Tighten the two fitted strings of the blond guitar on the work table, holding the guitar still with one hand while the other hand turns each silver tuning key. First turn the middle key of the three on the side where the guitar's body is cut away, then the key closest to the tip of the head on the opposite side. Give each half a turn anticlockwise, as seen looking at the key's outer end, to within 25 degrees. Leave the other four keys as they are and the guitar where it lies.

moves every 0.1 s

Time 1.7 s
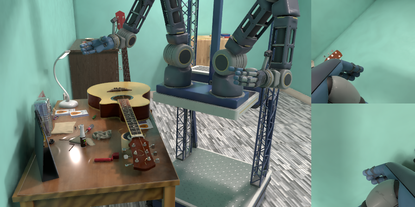C519 R438538538496483402407538497080t513490603i518589604m503590605r489590602e511473600 L563553477402482505504503600081t513510603i518411604m503411605r489410602e612488526

R501499501 L501499501t503500500i500501500m500501500r500501500
Lt520488500i500502500m500513500r500509501
Lt520479501i500513503m500518501r499518503
L500499501t516465500i501518503m499514502r498518502
R500499501 Lt510471498i501518502m500517498r498518500
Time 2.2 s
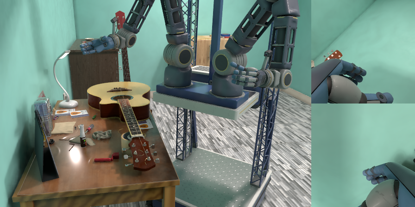C519 R438538538496483402407538497080t513490603i518589604m503590605r489590602e511473600 L563553477402482505504503600055t532491605i518422607m503426606r488425604e612488526

Lt507481498i500518501m500517497r500518498
Lt507492498i499518499m501517496r501517497
Lt507497498i499515498m501516494r502517496
Lt509499497m501515493r502516494
Lt510499496m500514492r502515493
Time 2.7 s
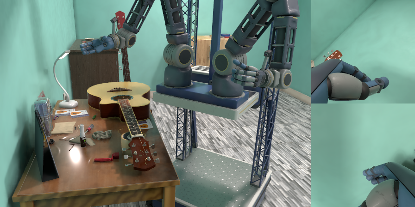C519 R438538538496483402407538497080t513490603i518589604m503590605r489590602e511473600 L563553477402482505504503600011t543472601i518447606m504451599r489451600e612488526

Lt510499496m500513491r502514492
Lt510499495m500512490r502513491
Lt510498495m500511489r501512490
Lt509498495m500510489r501511489
Lt509498495m500509488r501510488
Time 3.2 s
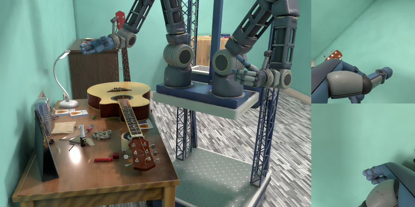C519 R438538538496483402407538497080t513490603i518589604m503590605r489590602e511473600 L563553477402482505504503600000t560470594i518448606m504471582r492473584e612488526

Lt508498494m501507487r501509488
L501498502t508498494m501505489r501506489
Lt507497494m500502492r501503491
Lt507498494m500500494r500501493
Lt506498494m500498495r500499495
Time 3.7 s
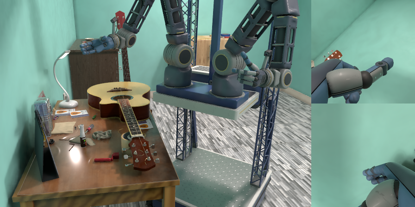C519 R438538538496483402407538497080t513490603i518589604m503590605r489590602e511473600 L563552477402482505504503600000t572466585i518448606m505476568r493481568e612488527

Lt505498494m500498495r500499495
Lt505498495m500498496r500498495
R501495501e500496500 L501495501t505497495m500498496r500498495e500496500
R501489501e500489500 L501489501t506496493m500497496r500498495e500490500
R501482501e500483500 L501482501t506495490m500497496r500498495e500483500
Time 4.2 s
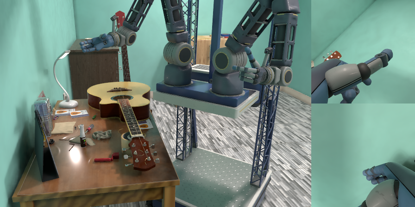C519 R438534538496483402407538497080t513490603i518589604m503590605r489590602e511471600 L563549477402482505504503600000t580462575i518448606m505472561r493478560e612486527

R500477501e502479501 L500477501t506495490m500497496r500498496e499478502
R500473501e504478503 L500473501t505496490m500497496r499497496e497476504
R501475502e502479502 L501476501t504496490m500497496r499497496e498477502
R501477502e501479500 L501477501t504496490m500497497r499497496e500479501
R500478501e500479499 L500478501t503495490m500497498r500497496e501479500
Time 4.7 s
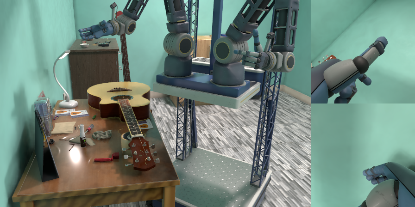C519 R438522538496483402407538497080t513490603i518589604m503590605r489590602e512460601 L563536477402482505504503600000t588455560i518448606m505468555r492473554e611473528

R500478501e499479499 L500479501t503495490r500497497e500480499
R501478501e500479500 L501478501t502496492m500499499r500496497e500479499
R501478501e500479500 L501478501r500496497e500479500
R500478501e499479500 L501478501e500479500
R500479501e498479500 L500479501e501480499
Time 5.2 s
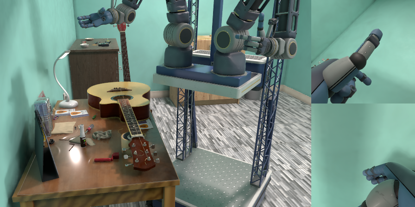C519 R437510538496483402407538497080t513490603i518589604m503590605r489590602e512448601 L563525477402482505504503600000t590451550i518448606m505466554r492468549e611462528

R501480501e498479499 L500479501e501480499
R501482501e496480497 L501482501e503482496
R501488501e495484496 L501488501e504488494
hold
hold
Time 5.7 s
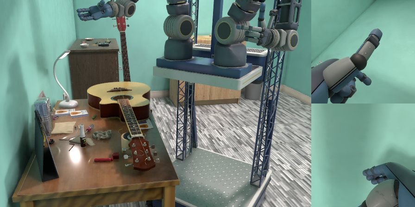C519 R438504538496483402407538497080t513490603i518589604m503590605r489590602e510440599 L563519477402482505504503600000t590450550i518448606m505466554r492468549e613454526

hold
hold
hold
R503504489503500506500 L485508493494503495500
R507511476506500513500 L469517484489506489500
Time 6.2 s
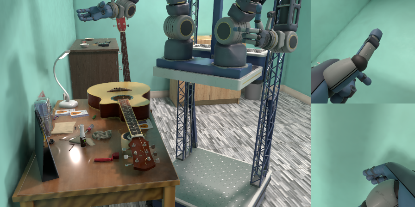C519 R438505536496484401406535498080t513490603i518589604m503590605r489590602e510440599 L561520476401485507506507600000t590450550i518448606m505466554r492468549e612455524

R509519470509500514500 L462521481487507487500
R509526472511501513500 L461520482487507487500
R509530474512501512500 L459519485487507488500
R510533477513501511500 L458518489487507488500
R511535479513501511500 L458518499487506487500
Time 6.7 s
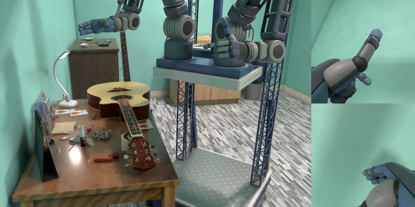C519 R443522520497507400400509504080t513490603i518589604m503590605r489590602e500445585 L537534467403515522525529592000t590450550i518448606m505466554r492468549e604463510

R512537482514501510500 L459519508487506487500t500499499
R512538485515501509500 L461520514488507487500
R513539488515501508500 L463520515488507487500
R513540491515501507500 L466520515487507487500
R514540494515500507500 L469521516487507487500t500500499
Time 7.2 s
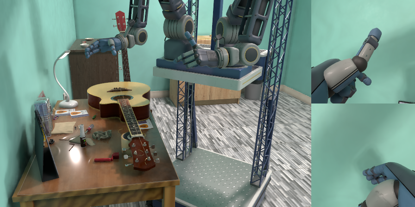C519 R450545513492533406401492506080t513490603i518589604m503590605r489590602e495454567 L516546474414543526545541580000t590449549i518448606m505466554r492468549e591465505

R515540496516500507500 L472522516487507487500
R515541499516500506500 L474524516487507487500
R515542501516499505500 L478526515487507487500e481506494
R515543504516499504500 L481528515487507487500
R516542507516498504500e505527469 L484530515487507488500
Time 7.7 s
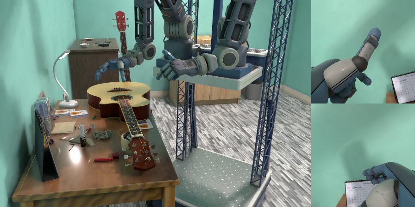C519 R458569513489559420402481500080t513490603i518589604m503590605r489590602e494467550 L504562482431568523565545561000t590450548i518448606m505466554r492468549e579467502

R516542510516498504500 L486532515487507488500
R516542513516498503500 L490534514487506487500
R516541515516498501500 L492537513487506487500
R516540517515498501500 L493540509488507487500
R516540519514498500500 L493543504488507487500
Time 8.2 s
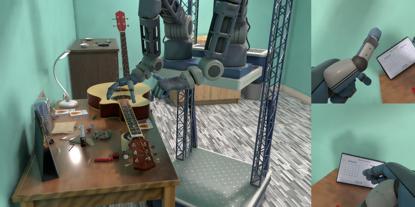C519 R466593521489579440403478489080t513490603i518589604m503590605r489590602e496483536 L500583487452587512582540542000t590450548i518448606m505466554r492468549e565475498

R516539522514498499500 L493546499487507487500e453524498
R515537523513499498500 L493548496487507487500e441527505
R514533523511499498500 L494546495488506489500e444529508
R512528521509499497500 L497541495490505491500e449530511
R510522518507499497500 L498532495492504493500e457526513
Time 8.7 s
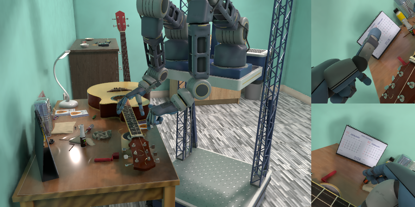C519 R473610532493590456403484484080t513490603i518589604m503590605r489590602e497500528 L498606485470595499592530525000t590450548i518448606m505466554r492468549e539490500

R508516514505500498500 L498524497494503494500e468521511
R505508508 L500513499e483512506
L500503500
hold
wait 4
R501498501
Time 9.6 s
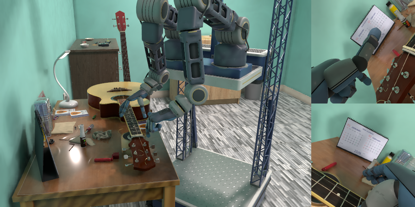C519 R475615536495592460402487483080t513490603i518589604m503590605r489590602e497505526 L497613483475597494594526521000t590450548i518448606m505466554r492468549e530495503

hold
hold
hold
R499507500t500511501i500488501m500488500r500488500 L487500502500500499500e483504513
R497514499500499500500 L473501503500499498500e471505524
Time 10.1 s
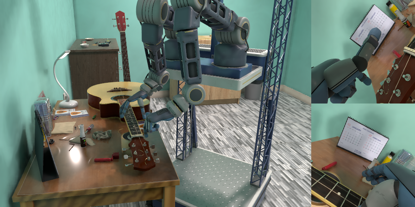C519 R475616536495592460402487483080t513492604i518586605m503587605r490587602e497506526 L495613483475597494594525522000t590450548i518448606m505466554r492468549e527496505

R497518499t500507501i500494500 L467503504500499498500e474506522
R498517499t500502500i500500499m500501500 L469506503500500498500e488506509
R499515500t500510501i500495501m500497500 L471511503501500497500e496510499
R500513501t500502500i500498500m500499500 L474515503501499497500e499512495
R500511500t500512501i500492501m500495500 L480518502500499498500e500517492
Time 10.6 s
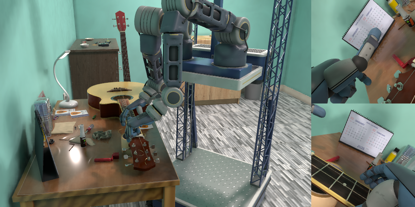C519 R474625536495592460403487482059t513504605i518576606m503578605r490578602e495515525 L479619485480598495595520523000t590450548i518448606m505466554r492468549e520500510

R500508500t500497499i500502500m500499500 L487519502500500498500
R501504501m500501500 L494517501500500498500
Rm500501500 L497513501
Rm500501500 L500507500500500499500
L500502501
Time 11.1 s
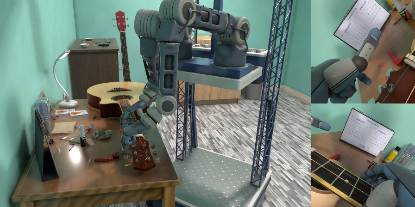C519 R474627536495592460403487482063t512502604i518577606m503577605r489578602e495518524 L475627485483598496596517523000t590450548i518448606m505466554r492468549e518507509

L500499501500500500500
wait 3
Rt500513500i500490500m500488500r500488500 L501500501t501501499
L500502500
Rt500512500i500491500m500488500r500488500 L500503500
Rt500511500i500490500m500488500r500488500 L501503501
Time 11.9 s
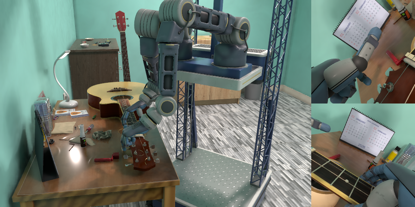C519 R474627536495592460403487482044t512511604i518569606m503567605r490568602e495518524 L475628485483598496596517523000t591450548i518448605m505466554r492468549e518508509

Rt500498500i500488500m500489500r500488500 L501503501e504503495
Rt500499500i500498500m500499500r500499500 L500502501e506503493
Rt501511498i500497498m500499498r500498499
Rt502524496i500494498m500499498
Rt503529493i499489497m500495497r500497499
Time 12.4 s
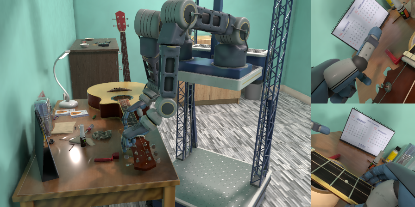C519 R474627536495592460403487482038t512512604i518564605m503563605r489562602e495518524 L475629485483598496596517523000t591451547i518448605m505466554r492468549e520509507

R500498500500500500500m500494498
Rt503527493i499485497m500491498
Rr501496499 L501500500t499499501
L502505497502504501500e501509496
Ri500486497 L504510495504507501500e501514495
R500498501 L503509497e498512499
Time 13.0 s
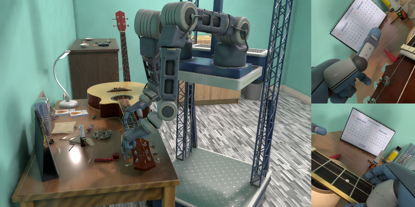C519 R474628535495592460403487482036t512514604i517563605m503562605r489562602e495518524 L475631484482598499596518520000t591450548i518448606m505466554r492468549e520512506

L501506502e495509503
L499503505e497504502
L499502506e501503498
L500502506
L500503506i501499500
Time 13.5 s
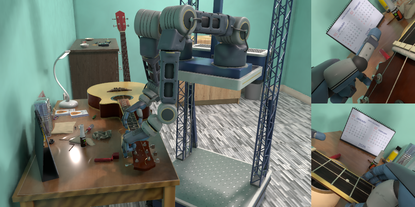C519 R474628535495592460403487482036t512514604i517563605m503562605r490562602e495518524 L475634486482598500597518518000t590450548i517448605m505466554r492468549e519514506

L499503505
L500504505
L500505503i501499500
L500505502
L500504500i499500500
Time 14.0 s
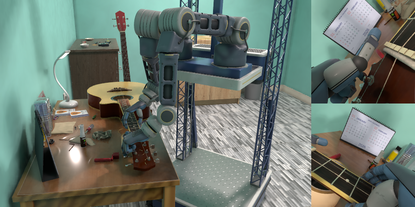C519 R474628535495592460403487482036t512514604i517563605m503562605r490562602e495518524 L475636488482598501597517518000t590450548i519447605m505466554r492468549e518516507

L500504500
L501504499i498501500
L501504499i499501501
L501502499i499502501
Lm500500502
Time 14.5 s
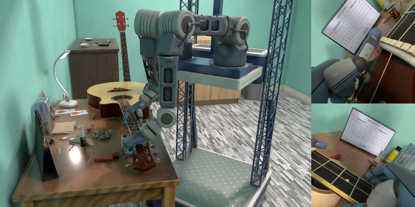C519 R474628535495592460403487482036t512514604i517563605m503562605r490562602e495518524 L475638487482598500597518518000t590450548i517448606m505466552r492468549e518518507

L501501503i501501500m500501503e503501497
L500498505i501500499m500501504e504499496
L500488506i502495499m500501504e503489499
L500478503i501498499e502480502
L502478495i500499500m500500499e500482504
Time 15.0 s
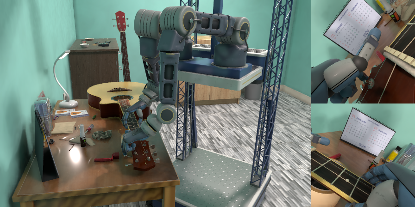C519 R474628535495592460403487482036t512514604i517563605m503562605r490562602e495518524 L475633488482598500597517518000t590450548i518446605m505467556r492468549e519513506

L503485489m500499498e498490505
L503492492i499501500e498497503
Lm500499498
Lm500500499
hold
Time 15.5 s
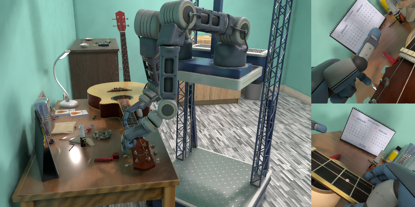C519 R474628535495592460403487482036t512514604i517563605m503562605r490562602e495518524 L476630485482598501597517518000t590450548i517447605m505466554r492468549e519510508

L500500499
L501503494
L502505489e499511498
L501507491
L500506498
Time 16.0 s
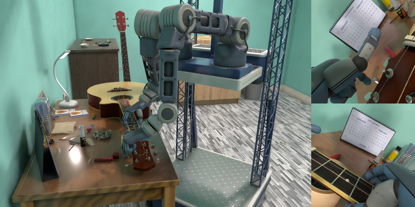C519 R474628535495592460403487482036t512514604i517563605m503562605r490562602e495518524 L476632482482598501597517518000t590450548i517447605m505466554r492468549e518513507

L500504502
L499501505e503500497
L499499506
L500499505
L499499506500501500500
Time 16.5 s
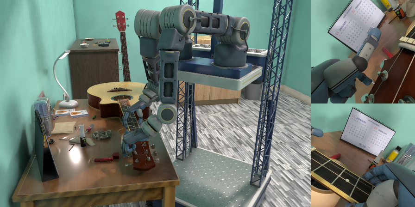C519 R474628535495592460403487482036t512514604i517563605m503562605r490562602e495518524 L475633483482598500597517518000t590450548i517448605m505466554r492468549e519514506

L499499506i501501501
L499500505
L500500505i502501501e503500497
Le504500496
Li501500499
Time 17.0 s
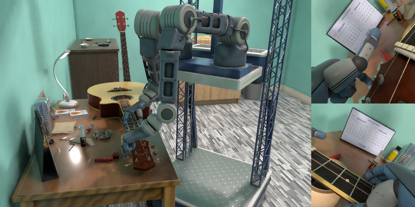C519 R474628535495592460403487482036t512514604i517563605m503562605r490562602e495518524 L475633485482598501597517517000t590450548i519448606m505466554r492468549e519513506

L500497499i500499499
L501494497i498496499e498496503
L501491498i498499500e497493505
L500490501i499500500
L500493502
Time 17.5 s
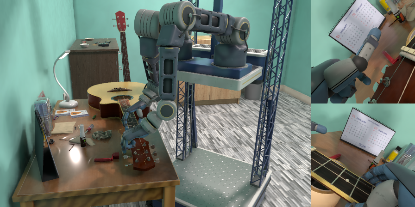C519 R474628535495592460403487482036t512514604i517563605m503562605r490562602e495518524 L475630485482598500597517517000t590450548i517447605m505466554r492468549e519511507

hold
hold
L500498500
L501499499
L501505497
L502511495
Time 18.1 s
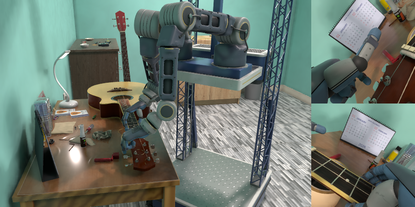C519 R474628535495592460403487482036t512514604i517563605m503562605r490562602e495518524 L475631484482598500597517517000t590450548i518447605m505466554r492468549e519511507

L502510497
L501507499
L500505500
L501503499i500501500
L501503499
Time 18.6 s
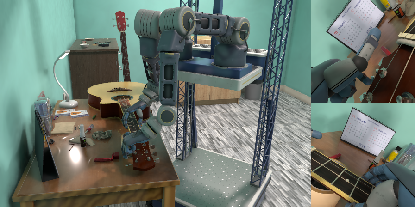C519 R474628535495592460403487482036t512514604i517563605m503562605r490562602e495518524 L475634483482598501597518517000t590450548i518448605m505466554r492468549e519515506

L501504500i500500501
hold
L501500500i501499501
L501497499
L501494497i501499500
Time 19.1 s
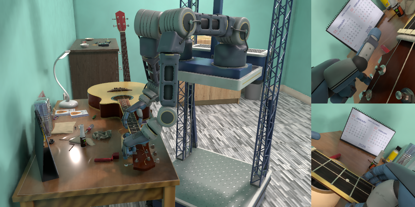C519 R474628535495592460403487482036t512514604i517563605m503562605r490562602e495518524 L475635482482598501597517517000t590450548i518447606m505466554r492468549e519516506

L501490498i500500499
L501488501
L499487507
L498489511
L498493508
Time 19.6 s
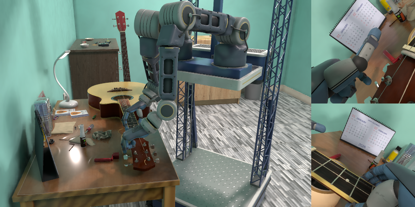C519 R474628535495592460403487482036t512514604i517563605m503562605r490562602e495518524 L475630484482598500597517517000t590450548i518448605m505466554r492468549e518511508

L500497504
hold
hold
L501504496
L502508493
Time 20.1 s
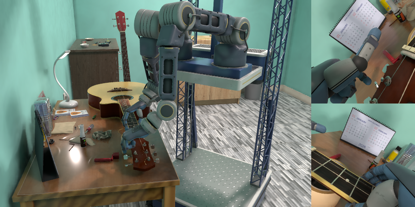C519 R474628535495592460403487482036t512514604i517563605m503562605r490562602e495518524 L475631484482598501597517517000t590450548i518448605m505466554r492468549e518511508

L502508496
L500505501
L499503504
Rt502526493i500487498m501491497r499497499 L499500505
L500499504
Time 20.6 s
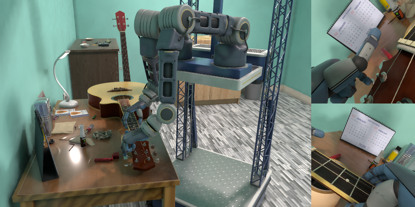C519 R474628535495592460403487482036t512514604i517563605m503562605r489561602e495518524 L475633484482598500597517517000t590450548i518448605m505466554r492468549e518514507

Li499500500
L501498499i499500501
L501495497
L501491499
L500489504e503489500
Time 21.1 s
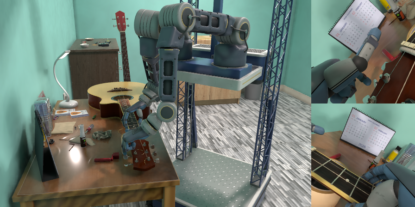C519 R474628535495592460403487482036t512514604i517563605m503562605r488561602e495518524 L475631484482598501597517517000t590450548i517448606m505466554r492468549e518512507

L500492504i501500499e503492499
Le501499499
hold
L500499500
L501496500500500501500
L508487501499500502500e501490502
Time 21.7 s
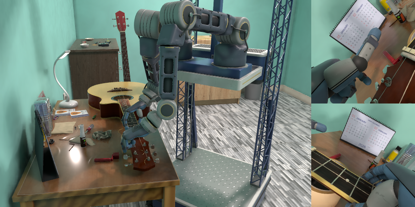C519 R474628535495592460403487482036t512514604i517563605m503562605r488561602e495518524 L475629484482598501597518517000t590450548i518448605m505466554r492468549e519510507

L518478502499499504500e501482505
L527479503498498507500e499486506
L533486503497498509500e500497501
L536495504497498509500e499509498
L537502503497497509500e501518493
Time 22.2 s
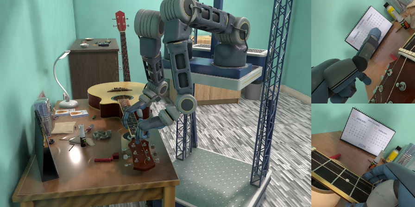C519 R474628535495592460403487482036t512514604i517563605m503562605r488561602e495518524 L487621485471596496594529519000t590450548i518448605m505466554r492468549e519507508

L535509503497497509500e503528489
L532516503497498509500e504535487
L524521503497499507500e502540491
L517522502498499506500e501539495
L509520501e499530498
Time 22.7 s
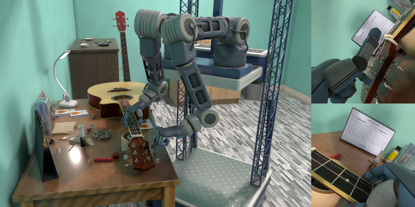C519 R474628535495592460403487482036t512514604i517563605m503562605r488561602e495518524 L503630486456589490587545521000t590450548i518448605m505466554r492468549e520524504

L504516500
L501512501
L501511501
L501505498
L501501495
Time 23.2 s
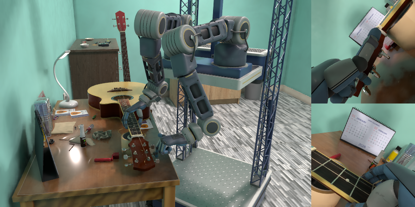C519 R474628535495592460403487482035t512514604i517563605m504562605r488561602e495518524 L504637486456589490587545521000t590450548i518448605m505466554r492468549e521532503

L501499495
L502499496
L502499496
L502499496
L501500495i499501500
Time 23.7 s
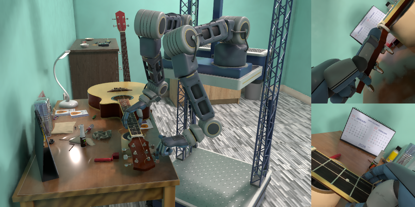C519 R474628535495592460403487482035t512514604i517563605m504562605r488561602e495518524 L505637484456589490587545521000t590450548i518447605m505466554r492468549e522532502

L501501495
L502501495i498502501
L502502495
L502504496i499503500
L502505498i500504499
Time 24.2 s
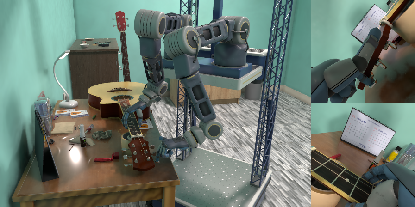C519 R474628535495592460403487482035t512514604i517563606m504562605r488561602e495518524 L505637481455589490586546520000t590450548i517447607m505466554r492468549e523533501

L502506499i501504498
L501507500500499499500i501503498
L500507501i502502498
L500505502i502502498
L500504503
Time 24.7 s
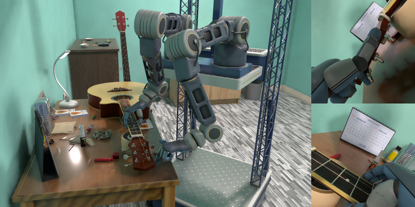C519 R474628535495592460403487482035t512514604i517563606m504562605r488561602e495518524 L506640480456589489587545521000t590450548i518448604m505466554r492468549e523535501

L500505503i501501500
L500505504i500500502
L500505503i499502501
L500503500i498502501
Rt502526493r502497499 L501498497i498501501
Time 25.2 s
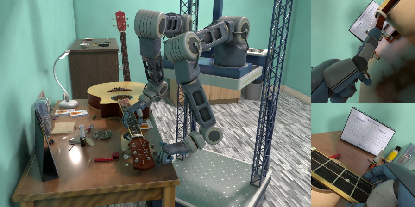C519 R474628536495592460402487482035t512514604i517563606m503562605r488561602e495518524 L506643480456589490587545522000t590450548i518449605m505466554r492468549e524537501

L501484497i498499501
L500472500i500498500
L499475507
L498484512i501499499
L498492509
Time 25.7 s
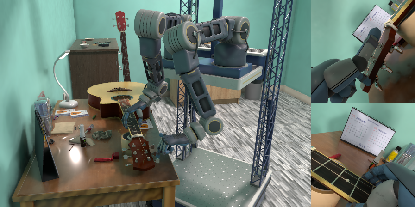C519 R474628535495592460402487482035t512515604i517563606m503562605r490561602e495518524 L505633482456589489587545521000t590450548i517448606m505466554r492468549e522528502

Li501500500
hold
hold
Rt501513498i500493499m500495499r500499500 L501487501t496515520i500471500m500493532r499497530
Rt499500500i500499500m500499500r500499500 L501474502t484532538i500468500m499454552r497465553
Rt500498500i500502500m500502500r500502500 L501469503t463543547i500472499r495447548
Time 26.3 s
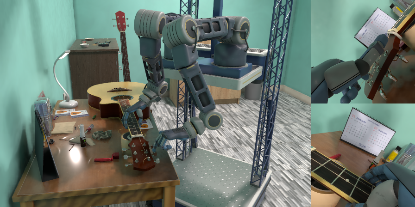C519 R474628535495592460402487482037t512513604i517564606m503562606r490562602e495518524 L505627483456589489587545521007t587463567i518426607m504462584r491467578e521523503

Rt500497500i500504500m500504500r500504500 L501469504t437542538m501455521r498453525
Rt501492500i500510500m500511500r500511500 L500469505t440529521m497478502r501476503
R501496501t501479499i500522499m500522500r500520500 L500470505r501489499e498474509
R501485501t501481499i500517499r500519500 L501470506t481506501e498474510
R500472501t501489499i500510499m500512499 L501470507t492502500e501472509
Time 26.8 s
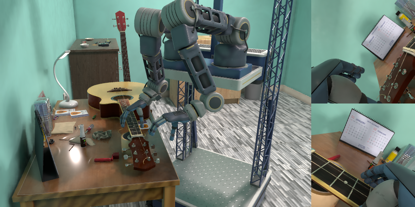C519 R474625536495592460403487482076t512494604i517584606m503582606r490581602e495515525 L506611485456589489587545521079t518506605i518415606m503415606r489416602e520507507

R500465501t500499500 L500470508t494501500e506469506
R500465500 L501471508e507470507
R497467494 L501473508e505473509
R494470489 L500477508
R492470486 L501481506
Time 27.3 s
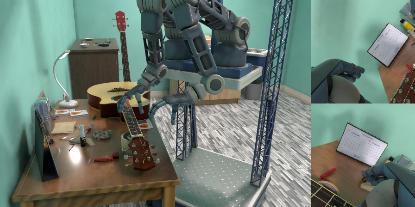C519 R473607533495592460403487482079t512493604i518585605m503586605r490585602e498494530 L505597489456589489587545521080t512507604i518415606m503415606r489415602e523492511

R492472486 L501485505
R495482491
L500497501
hold
hold
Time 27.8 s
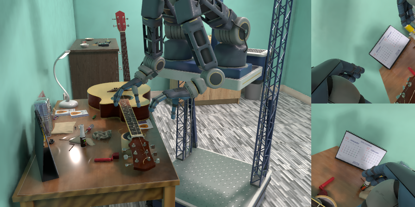C519 R470600529495592461403487482079t512493604i518585605m503586605r490585602e500483535 L506593490456589490587545521080t512507604i518415606m503415606r489415602e523488513

hold
hold
hold
hold
hold
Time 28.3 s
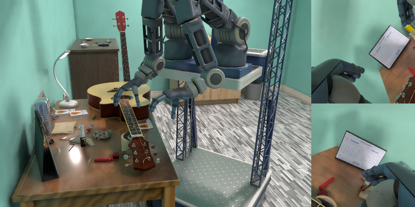C519 R470600529495592460403487482079t512493604i518585605m503586605r490585602e499483535 L506593490456589490587545521080t512507604i518415606m503415606r489415602e523488513

hold
hold
hold
hold
hold
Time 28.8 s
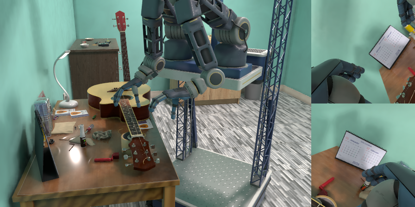C519 R470600529495592460403487482079t512493604i518585605m503586605r490585602e499483535 L506593490456589490587545521080t512507604i518415606m503415606r489415602e523488513

done
